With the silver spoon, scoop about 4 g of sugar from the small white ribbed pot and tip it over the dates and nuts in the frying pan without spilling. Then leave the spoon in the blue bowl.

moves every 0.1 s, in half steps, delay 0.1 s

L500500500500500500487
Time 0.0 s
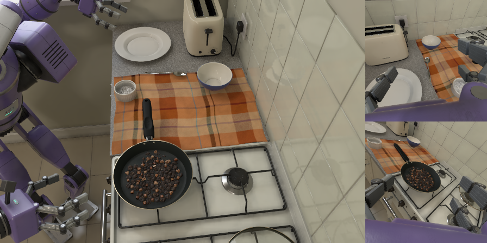C550 R429688349569533565572481433128e324722316 L439684539590538480488478403128e311703544

L508510498504504502500
L518526492508512506460
L534546486514520512500
L548564482522528516460
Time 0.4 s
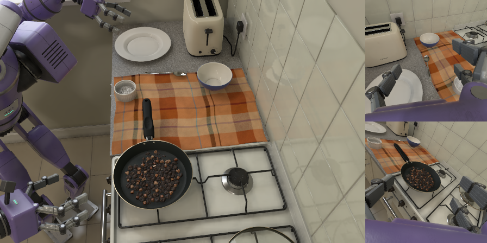C550 R429688349569533565572481433128e324722316 L442687537588542477483482403104e314703546

L552572480526532516471
L550568480526534514477
L542558482526536512500
L534550486526538508488
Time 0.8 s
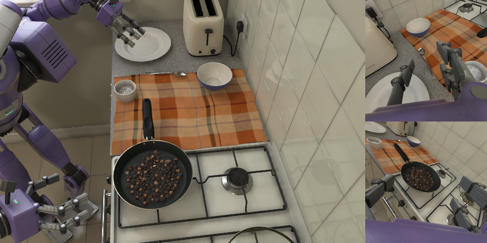C550 R429688349569533565572481433128e324722316 L453702533575557465460497408052e328702558

L528540488524538504500
L522532490522540502496
L516524492522540500500
L514520494522540496500
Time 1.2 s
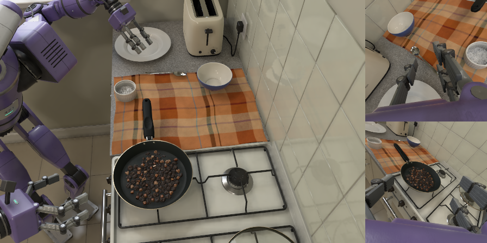C550 R429688349569533565572481433128e324722316 L459711531561566455434511426042e342702564

L510518494520540494500
L508514496520542494500
L508512496520542494500
L508514496520540496496
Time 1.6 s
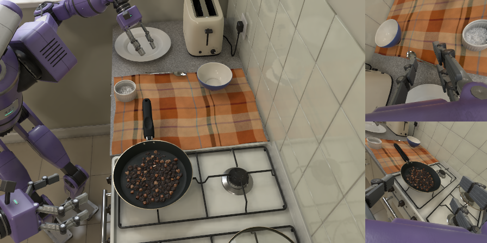C550 R429688349569533565572481433128e324722316 L461714530548571449415524453042e352702568

L508514496520540494500
L508512496520542494495
L508512498520542494500
L508514498520540494500
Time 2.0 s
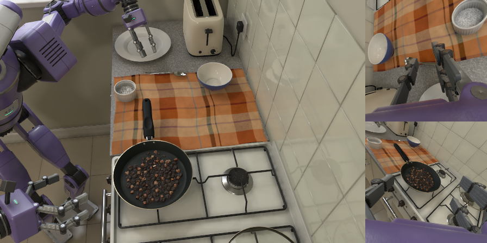C550 R429688349569533565572481433128e324722316 L463717529535577446406532486037e362701570

L508514496520540494500
L508514496522542494500
L508514498522542494500
L508514496520540494497
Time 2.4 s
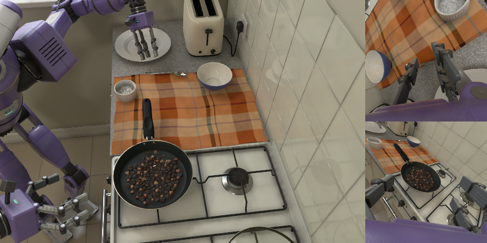C550 R429688349569533565572481433128e324722316 L465720528522584450409536521037e372698571

L508512498520540494500
L508512498520542494495
L508514498520542496500
L508514498520540494500
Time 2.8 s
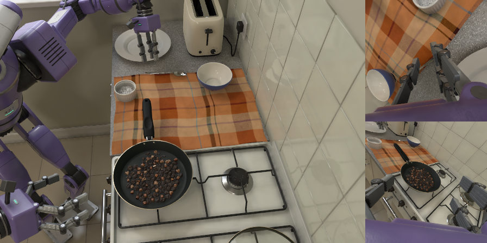C550 R429688349569533565572481433128e324722316 L467723528511590458423534554032e381695572

L508512496520540494500
L508514496520542494500
L510514498520542494500
L510512498520540494497
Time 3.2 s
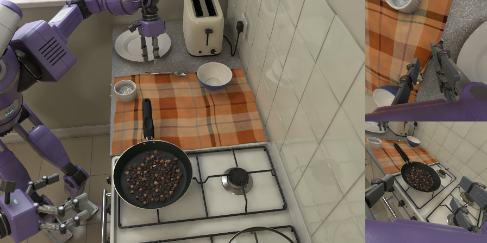C550 R429688349569533565572481433128e324722316 L468727527503595470446527580032e389692571

L508512498520540494500
L508512498520542494495
L508512498520542494500
L508514498520540494500
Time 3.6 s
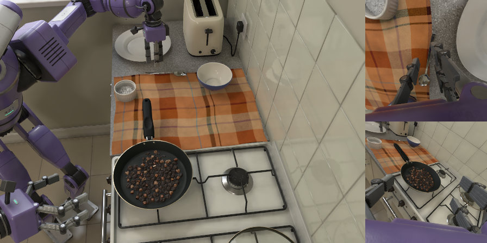C550 R429688349569533565572481433128e324722316 L471730527500599486480514597027e396687570

L510516498518540494500
L510518498518538494500
L506526500514528496500
L502538500508516498500
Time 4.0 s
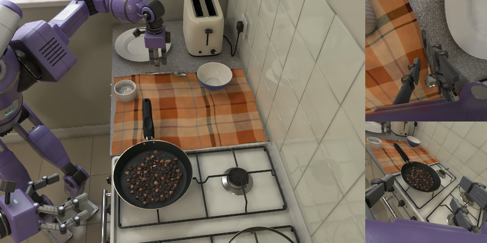C550 R429688349569533565572481433128e324722316 L472733526502600498505502600027e399686569

L502532500
L500514500
L500502500
hold
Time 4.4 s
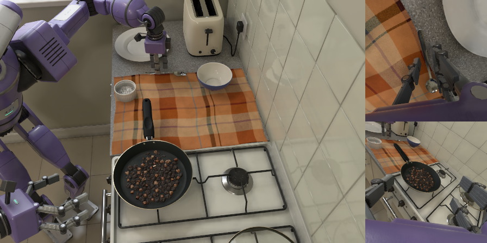C550 R429688349569533565572481433128e324722316 L473738526502600500510500600027e399686569

hold
L500502500
L500504498
L502506498
L502508498498500498500
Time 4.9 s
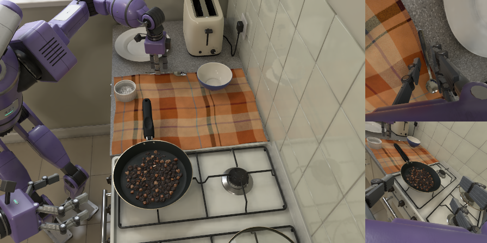C550 R429688349569533565572481433128e324722316 L473739526502600500509500600027e399686569

L502508498
L500510498500500500500
L500510500
L500512500
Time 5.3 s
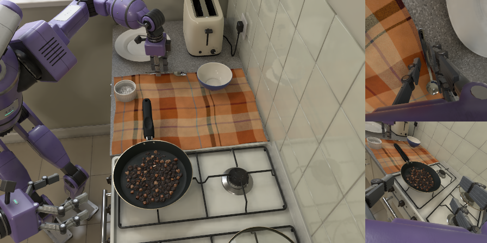C550 R429688349569533565572481433128e324722316 L473741526503600500509500600027e399687569

L500512500
L500512500
L500510500
L500500500
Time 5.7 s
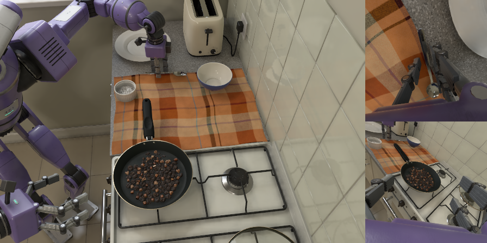C550 R429688349569533565572481433128e324722316 L473743525503600499509500600027e399688569

hold
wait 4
L500500500500500500473
L500502502
hold
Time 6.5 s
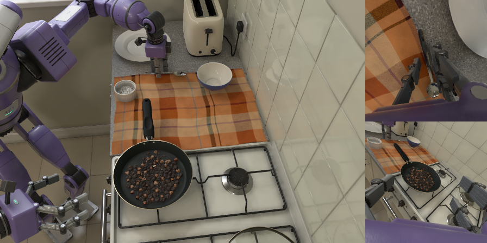C550 R429688349569533565572481433128e324722316 L473743526503600500509500600027e399688569

hold
L500502500
hold
hold
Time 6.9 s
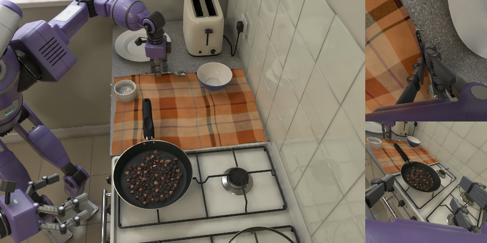C550 R429688349569533565572481433128e324722316 L473743526503600500509500600009e399688569

hold
R500498500 L500498500
R500490500e494484498 L500490500e500494500
R500476500e490466496 L500478500e500486502
R498462500e488452498 L502466500500500498500e500474502
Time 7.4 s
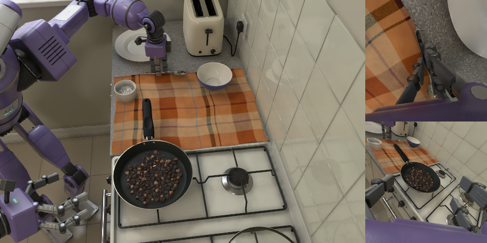C550 R429686349569533565572481433128e323721316 L473742526503600499509500600009e399687569

R498454502e490444498 L500456500e500464502
R498444500498500498500e492438498 L500446498e502460502
R500448500e494442500 L500446498498500500500e502462502
R500450500e494444502 L502450498e502460502
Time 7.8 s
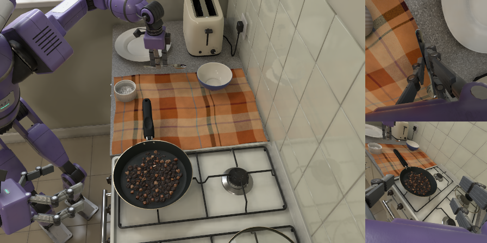C550 R429675349569533565572480434128e321709315 L473731526504600499509500600009e399680570

R500454500e492448504 L500456500e502460504
R498456500e492448506 L500456500e500460504
R498456500e492448506 L500458500500500498500e500460504
R500456502e492448506 L500458500e500460504
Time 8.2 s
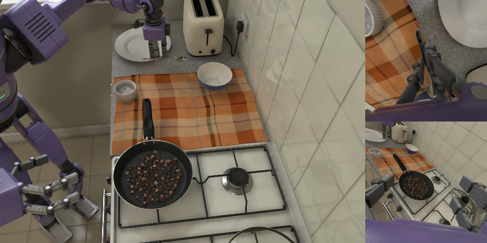C550 R429664349569533565572480434128e320697316 L473721525504600498509501600009e400671570

R500460502e492450508 L500460500e502462504
R500458500e492450510 L500460500e502460504
R500460500e492450512 L500460500e502458504
R500464500e490450514 L500460502e502458506
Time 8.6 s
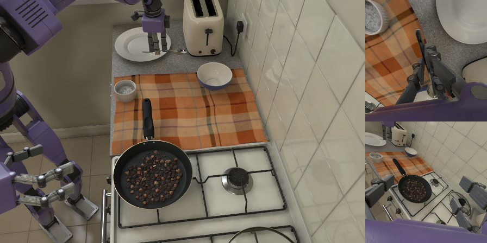C550 R429654350569533565572480434128e319685318 L473712525505600498509501600009e400663571

R500468498e488448516 L500462502e504458506
R502474498e488450518 L498470500e504456506
R504490498e490464516 L498484500502500502500e506464504
R504506496502500502500e494486510
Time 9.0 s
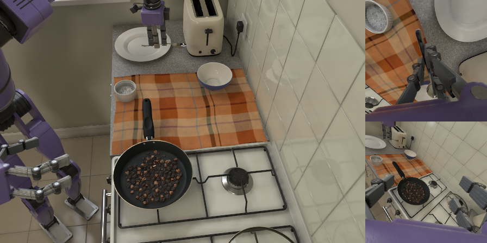C550 R429647349569533565572480434128e317674321 L473704526504600499509501600009e401653573

R502512498 L500502500
L500500500500500500500
hold
hold
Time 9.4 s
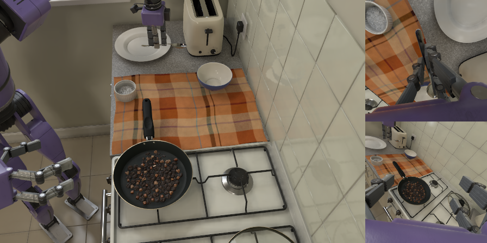C550 R429650349568533565572481434128e316673323 L473705526503600500510500600009e401651573

L482502484500490502500
L464506464500480506500
L450508450498472508500
L444508442498468508500
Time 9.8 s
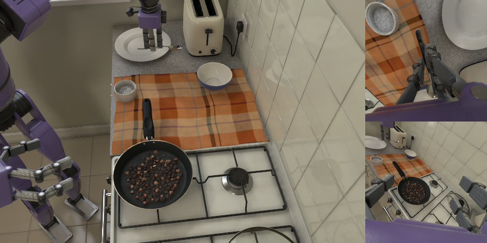C550 R429649349568533565572481434128e316672323 L468706521500600500499500600009e401651573

L444510442498464510500
R500498500 L450510444496464510500
L458508444494464510500
L462506446494464510500
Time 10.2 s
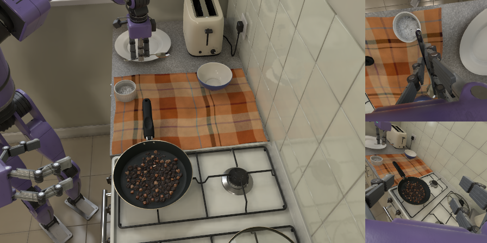C550 R429649349568533565572481434128e316672323 L456708508494600498472501596009e403651572

L464504446494464510500
L468502448494464508500
L470502452494464508500
L472500454494464508500
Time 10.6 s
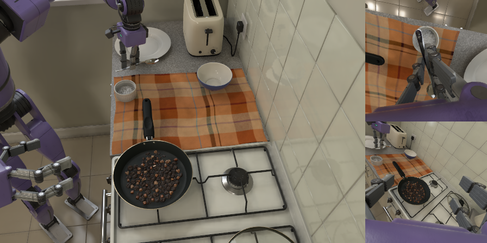C550 R429649349568533565572481434128e316672323 L448709496489599492447501585009e406652570

L472498454494464508500
L474498456492464506500
L474502458492464506500
L474508460492464506500
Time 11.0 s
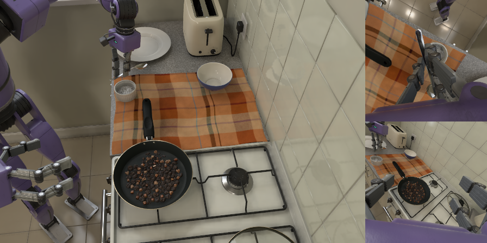C550 R429649349568533565572481434128e316672323 L442710486487598484426501567009e408653569

L472516462490464506500
L470524464490466504500
L474524472492472504500e486514504
L482516482496480502500e490508504
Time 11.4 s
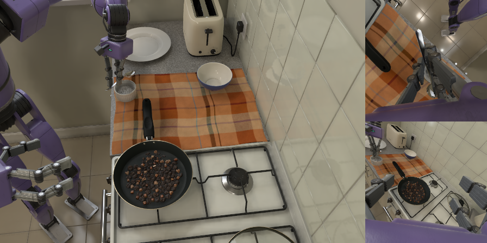C550 R429649349568533565572481434128e316672323 L436714478489596474411501545009e406658569

L490508492498490502500e494506502
hold
L500500500
hold
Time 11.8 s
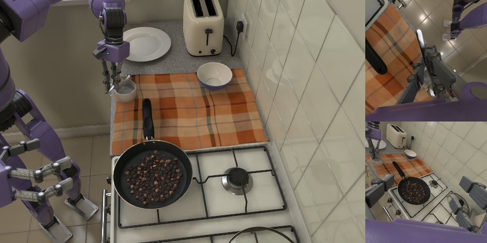C550 R429649349568533565572481434128e316672323 L434716477489595472408501539009e405659570

L500498500498500500500
L500494498492500502500
L500488498482500506500
L498484498474500510500
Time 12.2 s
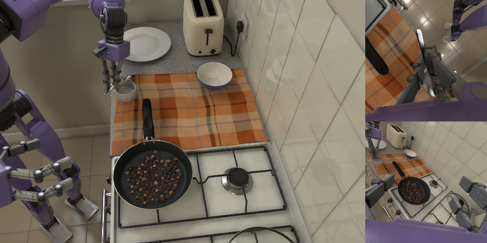C550 R429649349568533565572481434128e316672323 L434714476488594468408501539009e403660570

L498482500468500512500
L500482500466500512500
L500484502466500512500
L500486504468500512500
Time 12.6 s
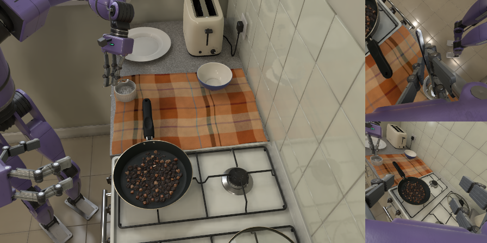C550 R429649349568533565572481434128e316672323 L434711476480582446408503538009e392670572

L502490506468502514500
L504498510466502514500
L504510512466500512500
L504520510472498510500
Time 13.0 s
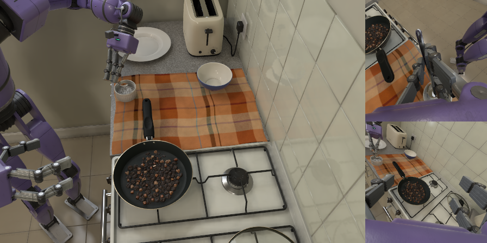C550 R429649349568533565572481434128e316672323 L434709478472563427408503538009e384680571

L504526508480500508500
L502528506490500504500
L502530502
L500528498504500498500
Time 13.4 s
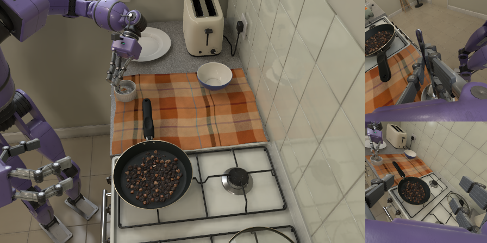C550 R429649349568533565572481434128e316672322 L435715480470551419407504537009e379688567

L498524496510500496500
L498522492520500492500
L496520490528500490500
L496522490532500488500
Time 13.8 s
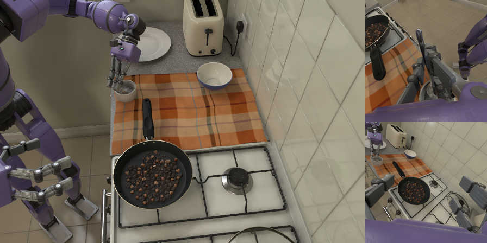C550 R429649349568533565572481434128e316672322 L435720478472561426407504538009e379688568

L496524492532500488500
L498524494530500488500
L500522498528500490500
L500520500524500490500
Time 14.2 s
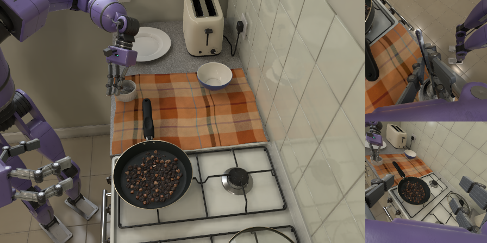C550 R429649349568533565572481434128e316672323 L434725476478579443408503539009e385680570

L500516502522500492500
L500514502520498492500
L500512498520500492500
L498508494522500492500
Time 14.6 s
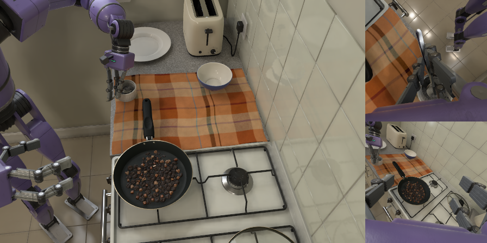C550 R429649349568533565572481434128e316672322 L434729477484589457408502539009e392675570

L496506490524500492500
L494506488528500490500
L496508488530500488500
L496508488532500488500
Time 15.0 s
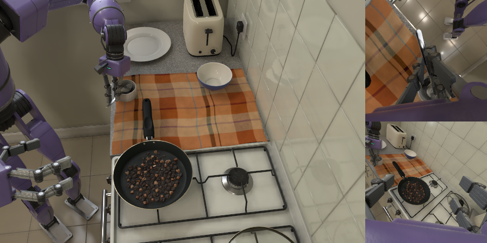C550 R429649349568533565572481434128e316672322 L433731475491597476408501539009e403671567

L496508490534500488500
L498504492534500486500
L498498494532500488500
L498496496532500488500
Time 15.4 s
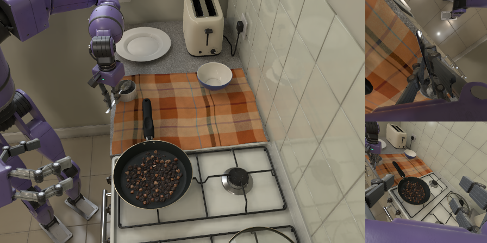C550 R429649349568533565572481434128e316672322 L433732473501600501408501539009e420669557

L498494496532500488500e558528430
L500496498528500490500e550518440
L502496500520500494500
L500498500510500498500
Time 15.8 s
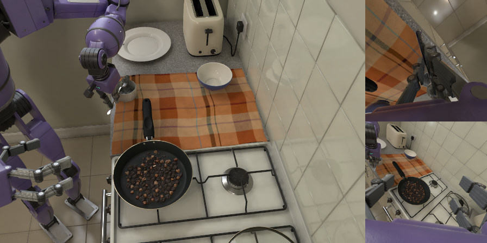C550 R429649349568533565572481434128e316672323 L433731472510597523408500539009e433673543

hold
hold
hold
hold
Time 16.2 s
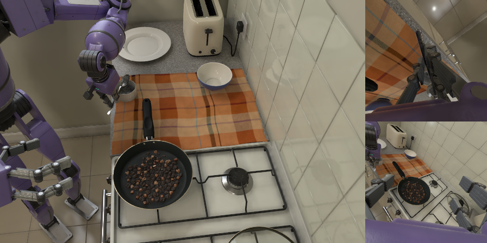C550 R429649349568533565572481434128e316672322 L432731472510596526408499539009e434675540

hold
hold
hold
hold
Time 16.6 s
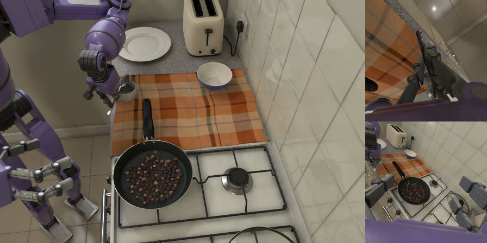C550 R429649349568533565572481434128e316672322 L433731472510596525408499539009e434675540

hold
hold
L506486478496500502500e522474486
L514472454492500502500e542454468
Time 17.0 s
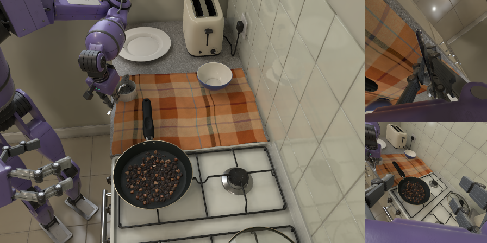C550 R429649349568533565572481434128e316672322 L432731472510596525408499539009e434675540

L522460432490500504500e552448454
L526454418488500506500e554448444
L528454412488500506500e552450436
L530462410488500506500e542468432
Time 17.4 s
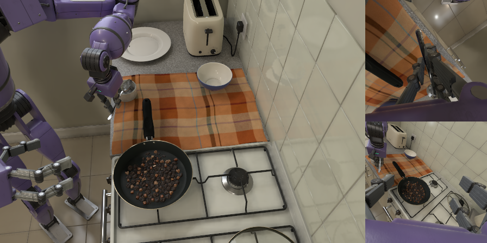C550 R429649349568533565572481434128e316672323 L438722456507598518408500539009e445664530

L530472406490500504500e536484428
L532482404492500502500e532494420
L532490402494500500500e528504416
L532494402494500500500e524496416
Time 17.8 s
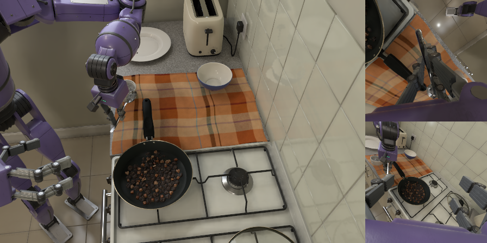C550 R429649349568533565572481434128e316672322 L445717435504599512408499539009e454660514

L532494402494500500500e518494416
L532492402494500500500
L532496404494500500500
L532496404494500500500
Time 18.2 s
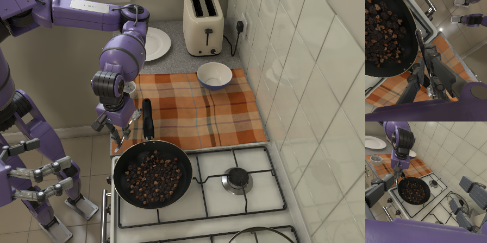C550 R429649349568533565572481434128e316672323 L451715414503600508408499539009e458660494

L532498404
L532500404496500500500
L532506404494500500500
L532510404494500500500
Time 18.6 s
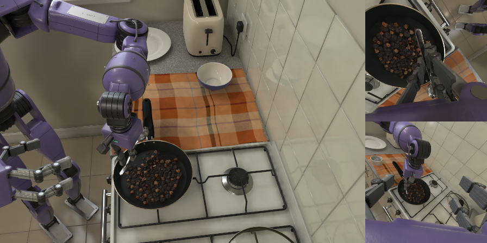C550 R429649349568533565572481434128e316672323 L459715392502600506408499539009e458661475

L532514404494500500500
L532512410490500502500
L522500440480500506500
L512484474468500508500
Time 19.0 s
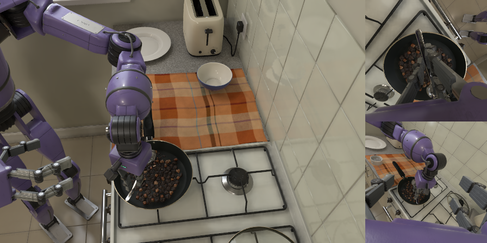C550 R429649349568533565572481434128e316672323 L465717372499600500408499539009e454661456

L508476500464500512500
L506474510464500514500
L506476512464500514500
L506478514466500514500
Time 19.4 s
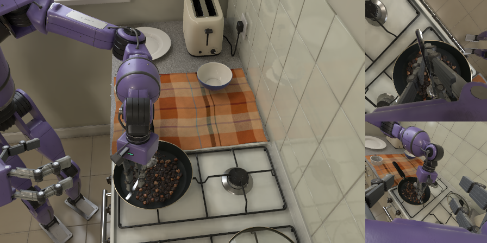C550 R429649349568533565572481434128e316672323 L467712371490596474408501539009e456664467

L506478516466500514500
L506478518466500514500
L504480516466502512500
L504482512468502512500
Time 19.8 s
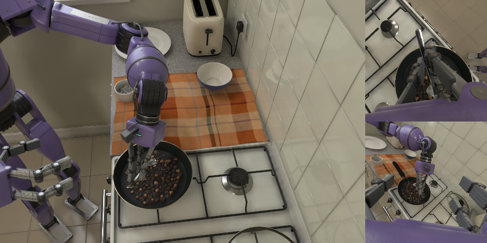C550 R429649349568533565572481434128e316672323 L468707375481585450408502538009e456669483

L502484506470500512500
L502484502470500512500
L500486500470500512500
L500486502472500512500e478544524
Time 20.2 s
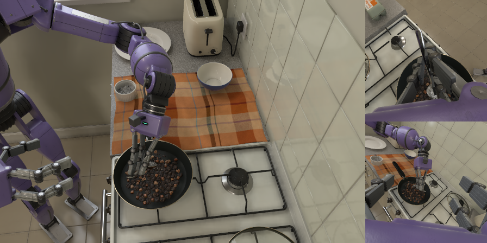C550 R429649349568533565572481434128e316672323 L468703376474569432408503538009e453676493

L502488504472500512500
L502490504470500512500
L502490504470500510500
L502494506472500510500
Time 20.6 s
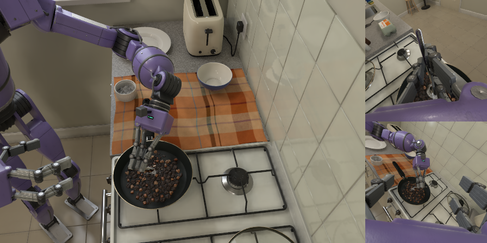C550 R429649349568533565572481434128e316672322 L469700377469549419407503538009e448686498

L502496506478500510500
L502498504482500508500
hold
hold
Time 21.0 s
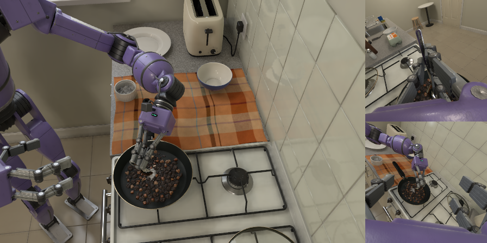C550 R429649349568533565572481434128e316672322 L469700378466534412407503537009e443693500

hold
hold
hold
hold
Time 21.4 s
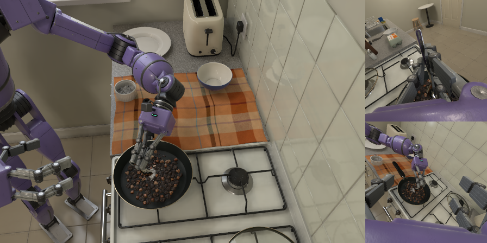C550 R429649349568533565572481434128e316672322 L469699378466534412407503537009e442694500

hold
hold
hold
hold
hold
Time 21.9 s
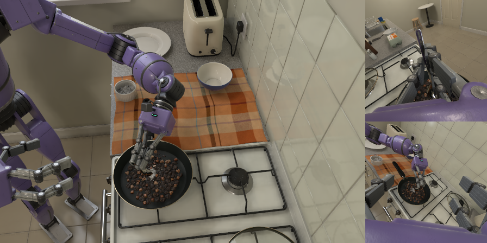C550 R429649349568533565572481434128e316672322 L469699378466534412407503537009e442694500

hold
L496494490508500496500
L492488480518500492500
L488482472528500490500
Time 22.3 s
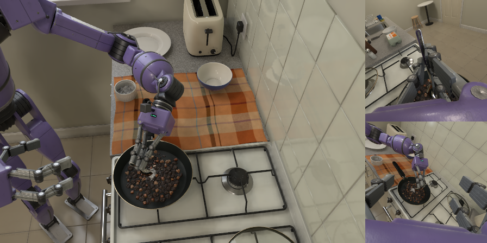C550 R429649349568533565572481434128e316672322 L469699377467538414407504537009e443693500

L486484470534500488500
L484484478536498486500
L484486498532496488500
L480490540522494492500
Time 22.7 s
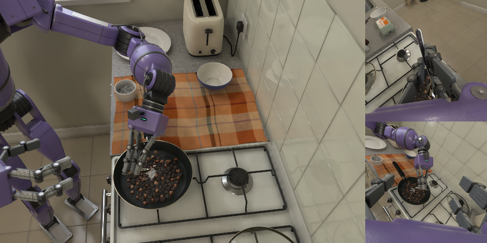C550 R429649349568533565572481434128e316672322 L465695371472561426407503537009e451680494

L476494582510490496500
L476496602504490500500
R500498504 L476496604502490500500
L476500600502490500500
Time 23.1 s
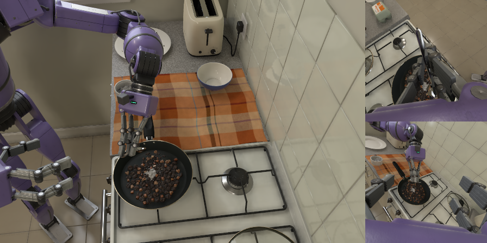C550 R429649349568533565572481434128e316672322 L461694389480568429405503530009e451673508

L476502600502490502500
L478502602504488502500
L480502602504488500500e450456604
L480500600502488500500e442450600
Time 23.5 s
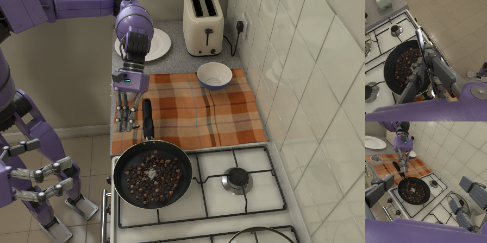C550 R429649349568533565572481434128e316672322 L455694414488570429402503519009e440663538

L480502598502488500500e434450594
L478502594504488500500e426484584
L480502596504488500500e416526572
L482506600504486502500e406534570
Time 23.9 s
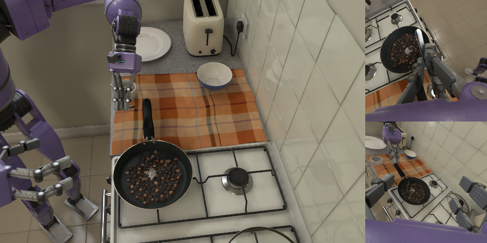C550 R429649349568533565572481434128e316672322 L450695432494571430401503511009e429658553

R500498500 L482510604502486500500
L480518604502488500500
L480526602504488500500
L482534600504490502500
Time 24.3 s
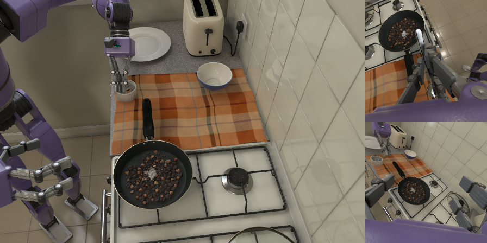C550 R429649349568533565572481434128e316672323 L446698455501572431400503501009e406665568

L482542598504490502500
L486538580502492500500
L490528560502494500500
L496516534502496500500
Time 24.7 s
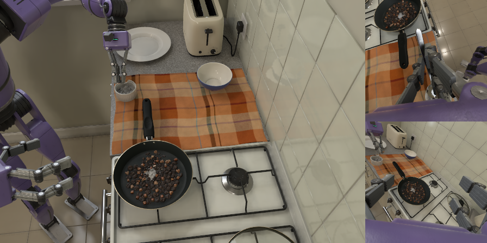C550 R429649349568533565572481434128e316672322 L442705473505573432400503495009e382671575

L500506512
hold
hold
L500506504490500500500
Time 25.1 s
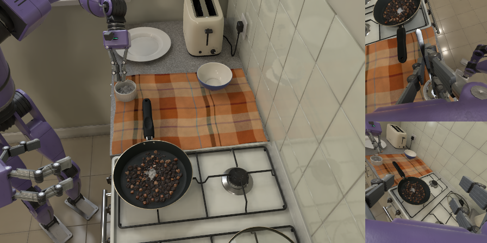C550 R429649349568533565572481434128e316672322 L442707476506574433400503494009e377671575

L502512506478500498500
L502516510470500496500
L500520514466500496500
L498526512472498498500
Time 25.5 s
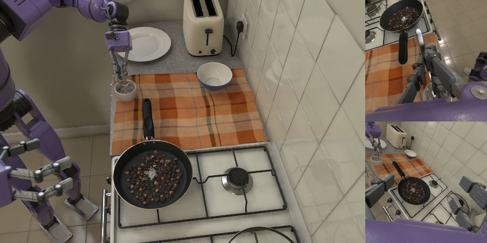C550 R429649349568533565572481434128e316672322 L442709478507561421400503494009e369679573

L498530508482498500500
L500530504492500500500
L500530502
L500526498510500500500
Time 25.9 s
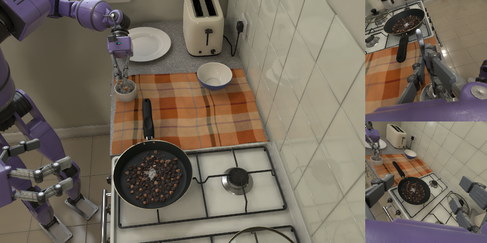C550 R429649349568533565572481434128e316672322 L442716479508551414400503493009e361689568

L500522492520500502500
L498520488530500502500
L496522488536500504500
L496522490536500504500
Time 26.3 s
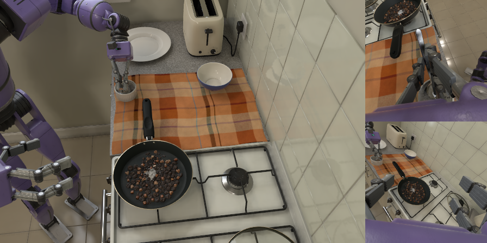C550 R429649349568533565572481434128e316672322 L441721477507565424400503493009e365685570

L496522494532500502500
L494522498530500502500
L496520500528500502500
L498516502524500502500
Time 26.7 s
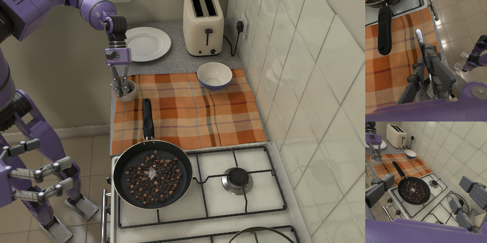C550 R429649349568533565572481434128e316672322 L440727476505583444400502494009e381675573

L498514500522500502500
L498512494526500504500
L500510488530500504500
L502510484534502504500
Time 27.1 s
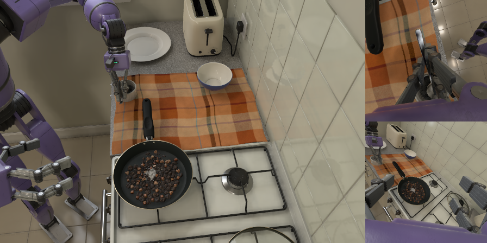C550 R429649349568533565572481434128e316672322 L440729476504591459400501494009e390672572

L502510484536502504500
L502510488536500504500
L502510490536500502500
L502506492536500504500
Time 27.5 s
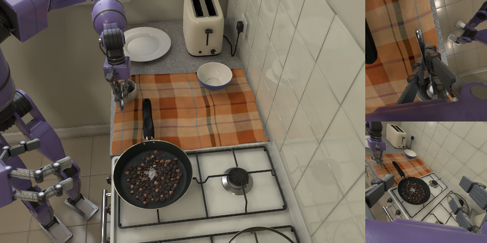C550 R429649349568533565572481434128e316672322 L440732472501599485400500495009e412666564

L504500492538500504500
L504496494538500504500
L504494496536500504500e560522428
L502494498528500502500e548504444
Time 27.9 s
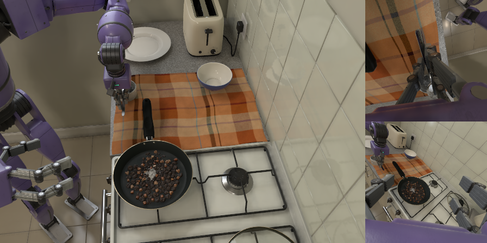C550 R429649349568533565572481434128e316672322 L441732471499599514400499494009e430668548

L502496500520500502500e536490460
L500498502512500502500
hold
hold
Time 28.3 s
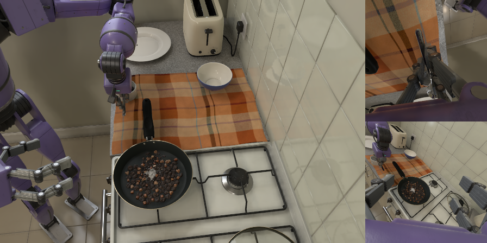C550 R429649349568533565572481434128e316672323 L441731471497596528400499494009e438668539

hold
hold
hold
hold
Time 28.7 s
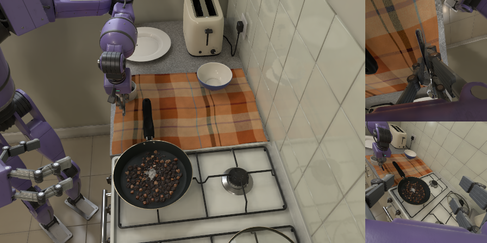C550 R429649349568533565572481434128e316672323 L441731471497596527400499494009e438668539

hold
hold
L506486476496500500500e518478488
L514470450490500498500e532462472
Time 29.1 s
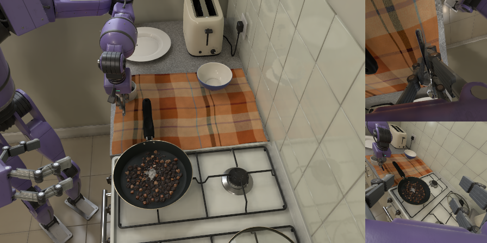C550 R429649349568533565572481434128e316672323 L441731471497596527400499494009e438668539

L522454428488502498500e540460458
L524450416486502500500e540468448
L526454408486500500500e536490438
L528462406488500500500e534498430
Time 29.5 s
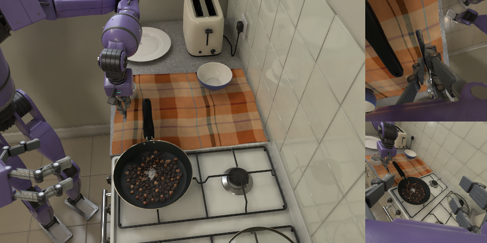C550 R429649349568533565572481434128e316672322 L446721454499598518400500495009e446660530

L530474402490500498500e534500422
L530484398492500498500e532496416
L530490398494500500500e528496412
L532490398494500498500e522502412
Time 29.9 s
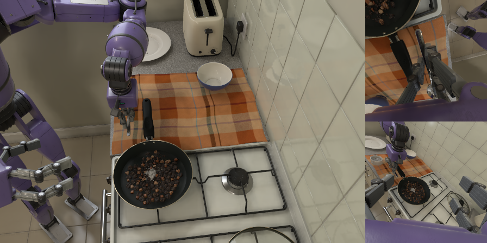C550 R429649349568533565572481434128e316672323 L453716433499599512400500495009e454660512

L532496400494500498500
L530496400494500498500
L530494400494500498500
L532496398494500498500
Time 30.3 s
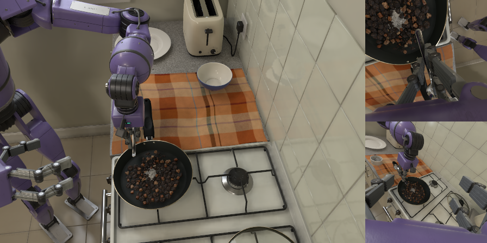C550 R429649349568533565572481434128e316672322 L460715410499600508400499495009e458662492

L532500398494500498500
L530506400494500498500
L530512400494500498500
L530514404492500498500
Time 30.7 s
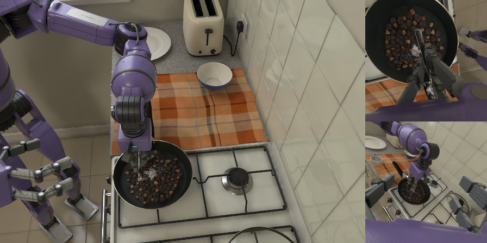C550 R429649349568533565572481434128e316672322 L468715385499600505400499495009e456662465

L524506422484500496500
L518494446472500496500
L512482478464500496500
L504476504462500496500
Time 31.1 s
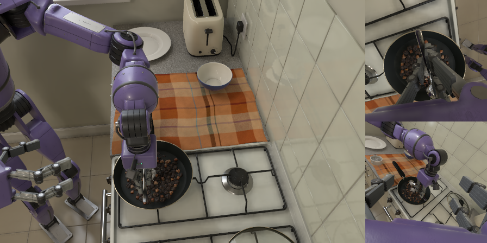C550 R429649349568533565572481434128e316672322 L471715372501600491400501495009e455662460

L500476514460500498500
L500476516460502498500
L500476518462502498500
L498478520462500498500
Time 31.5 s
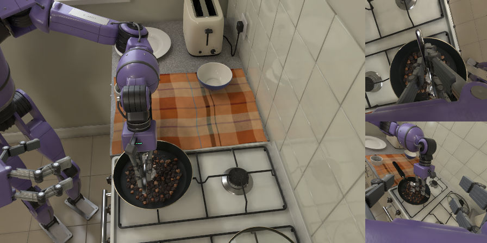C550 R429649349568533565572481434128e316672323 L471709375504592462400502495009e457666478

L498480518462500498500e484540582
L498480516464500498500e476548574
L500482510466500498500
L500482502468500496500
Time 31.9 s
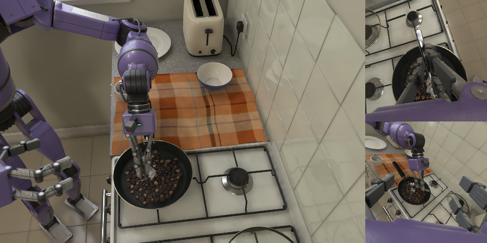C550 R429649349568533565572481434128e316672322 L471705379505578438400502494009e453674496

L500486500468500496500
L500486502468500498500
L500486504468500498500
L500488506468500498500
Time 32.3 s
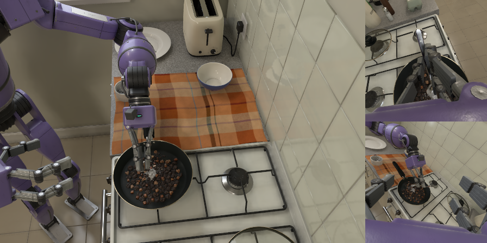C550 R429649349568533565572481434128e316672323 L471701379507558419400503493009e447682509

L498492506468500498500
L498494506468500496500
L500496506472500496500
L502496506480500498500
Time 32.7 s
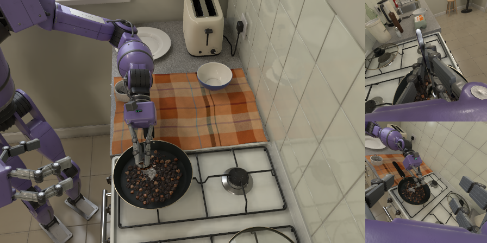C550 R429649349568533565572481434128e316672323 L471699380508540409400504493009e441688515

L502498502490500500500
L500500500
hold
hold
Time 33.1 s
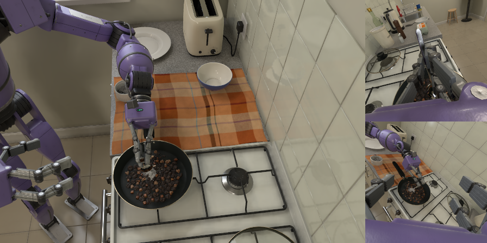C550 R429649349568533565572481434128e316672323 L471699381508533406400504492009e438691518

hold
hold
hold
hold
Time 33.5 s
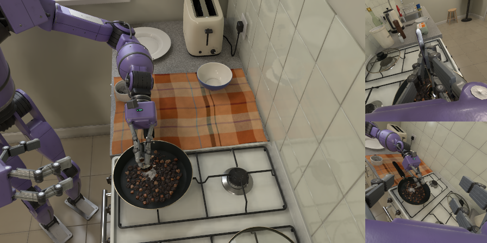C550 R429649349568533565572481434128e316672323 L471699381508533406400504492009e438691518

hold
hold
hold
hold
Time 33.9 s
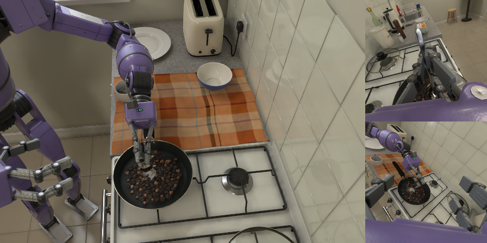C550 R429649349568533565572481434128e316672323 L471699381508533406400504492009e438691518

hold
hold
hold
L500494488510500500500
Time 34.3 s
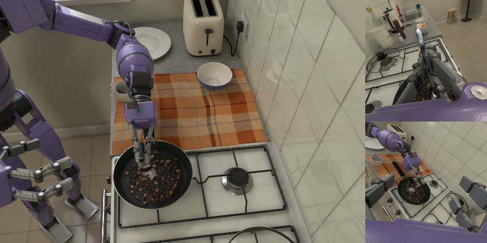C550 R429649349568533565572481434128e316672323 L471699381508533406400504492009e438691518

L500488478520500502500
L502482468530500504500
L504484466536500504500
L510484474538500502500
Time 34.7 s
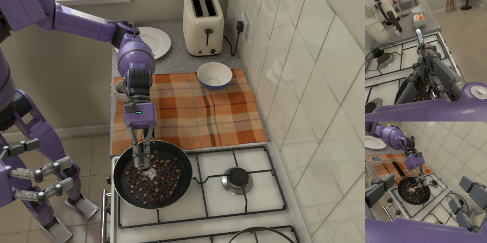C550 R429649349568533565572481434128e316672322 L471696376507549413400503493009e444686511

L516488492536500502500
L528492532524500502500
L542496572514500502500
L548500596508500502500
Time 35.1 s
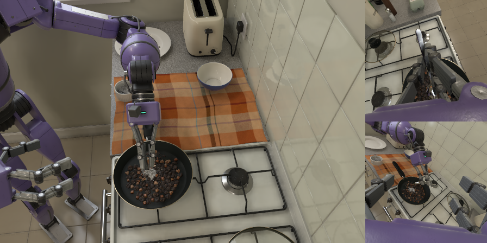C550 R429649349568533565572481434128e316672323 L476694378507567426400503494009e452675502

R500498504 L550500598504500500500
L548502594504500500500
L548502592506500500500
L550502592506500500500
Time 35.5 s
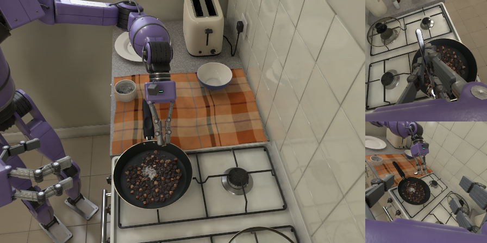C550 R429649349568533565572481434128e316672323 L487694399506570429400503494009e450669517

R500500500 L550506594506500502500
L550506596506500502500
L550504594506500500500
L548504592506500500500
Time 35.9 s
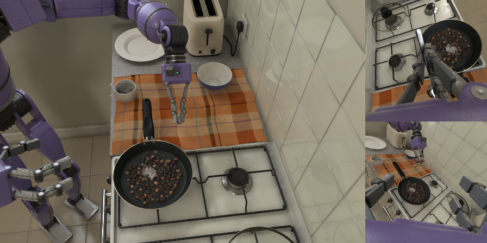C550 R429649349568533565572481434128e316672323 L498695420506573431400502494009e446664529

L548504592506500500500
L550504594508500500500
L550506594508500500500e490490518
L550506594506500500500
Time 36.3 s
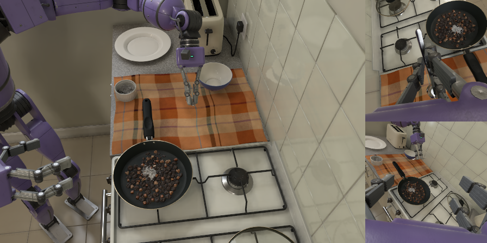C550 R429649349568533565572481434128e316672323 L509696441505576435400502495009e443659536

L548508592506498500500
L548510592508498500500
L548514594508500500500
L550520594506500500500
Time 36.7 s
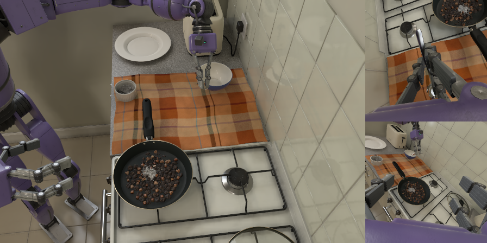C550 R429649349568533565572481434128e316672323 L519698462505578438400502494009e441657539

L550526592506500500500
L548532592506500500500
L546530588506498500500
L538526570
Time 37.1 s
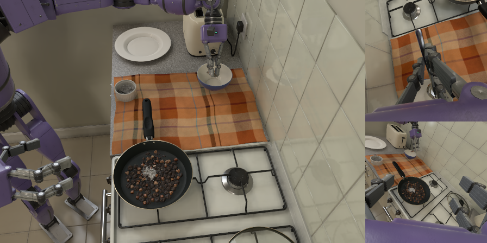C550 R429649349568533565572481434128e316672323 L531704485505580441400502495009e445657534

L526520548
L514512524504500500500
hold
hold
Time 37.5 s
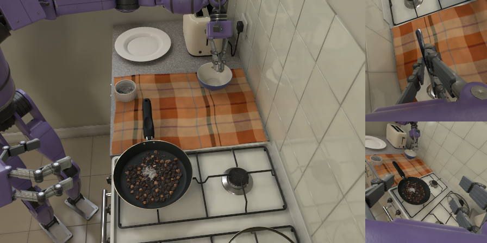C550 R429649349568533565572481434128e316672323 L535707492505581442400502495009e447657529

hold
L500528502502500500500
L500556506504500500500
L498576506504498500500
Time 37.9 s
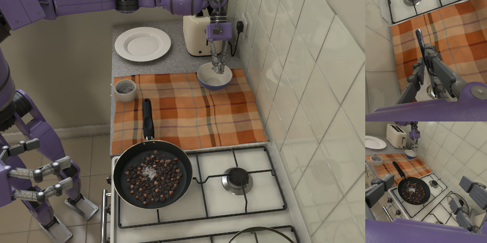C550 R429649349568533565572481434128e316672323 L534711492505582443400502495009e447658529

L500574506506498500500
L498556504
L500532502
L500514500
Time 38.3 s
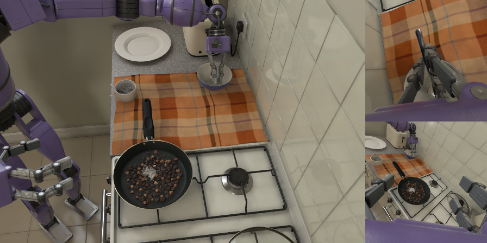C550 R429649349568533565572481434128e316672323 L534724493505584445400502494009e447664527

L500504500
hold
hold
L500500500500500500517
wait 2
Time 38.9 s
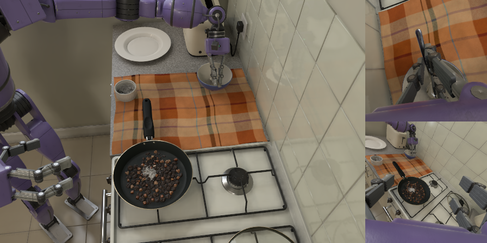C550 R429649349568533565572481434128e316672323 L534726493505584446400502494009e447664526

hold
hold
hold
L500488504
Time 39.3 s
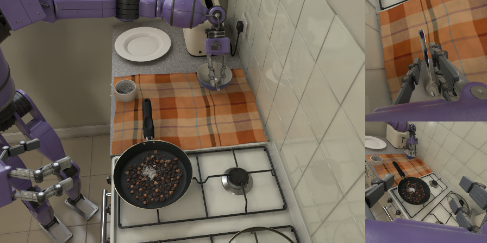C550 R429649349568533565572481434128e316672323 L534726493505584446400502494026e447664526

L500470510
L492452512500500500510
L480442510
L466436506500500500524
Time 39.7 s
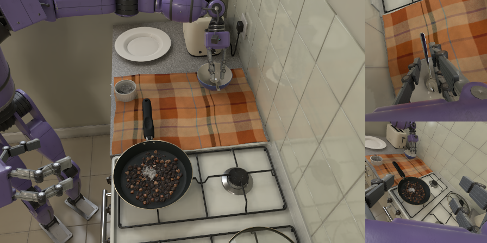C550 R429649349568533565572481434128e316672323 L533718495505584446400502494026e446662529

L448432496e454468576
L434430488498500500535e450460578
L430428486e450446570
L440436488498502500509
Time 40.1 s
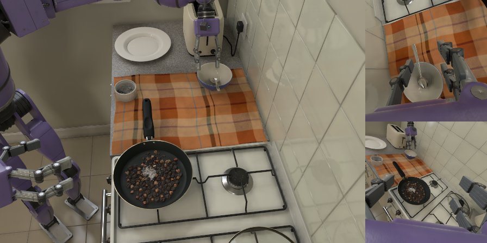C550 R429649349568533565572481434128e316672322 L521703494506584446400503493064e437654545

L456456492500502502500
L474476494
L492490498
L500498500
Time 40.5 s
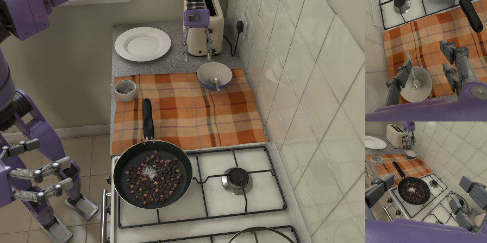C550 R429649349568533565572481434128e316672322 L513695492506584446400503494070e430644553

hold
hold
hold
L500500500
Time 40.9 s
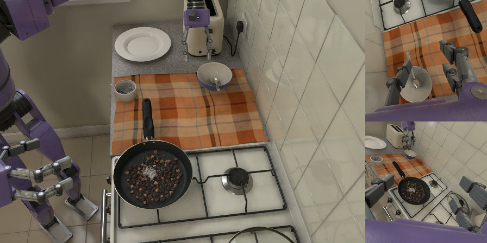C550 R429649349568533565572481434128e316672322 L513694492505584446400502494070e430644553

hold
hold
hold
hold
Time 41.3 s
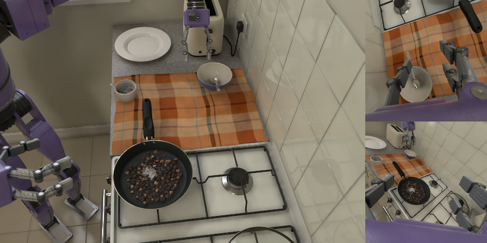C550 R429649349568533565572481434128e316672322 L513694492505584446400502494070e430644553

done
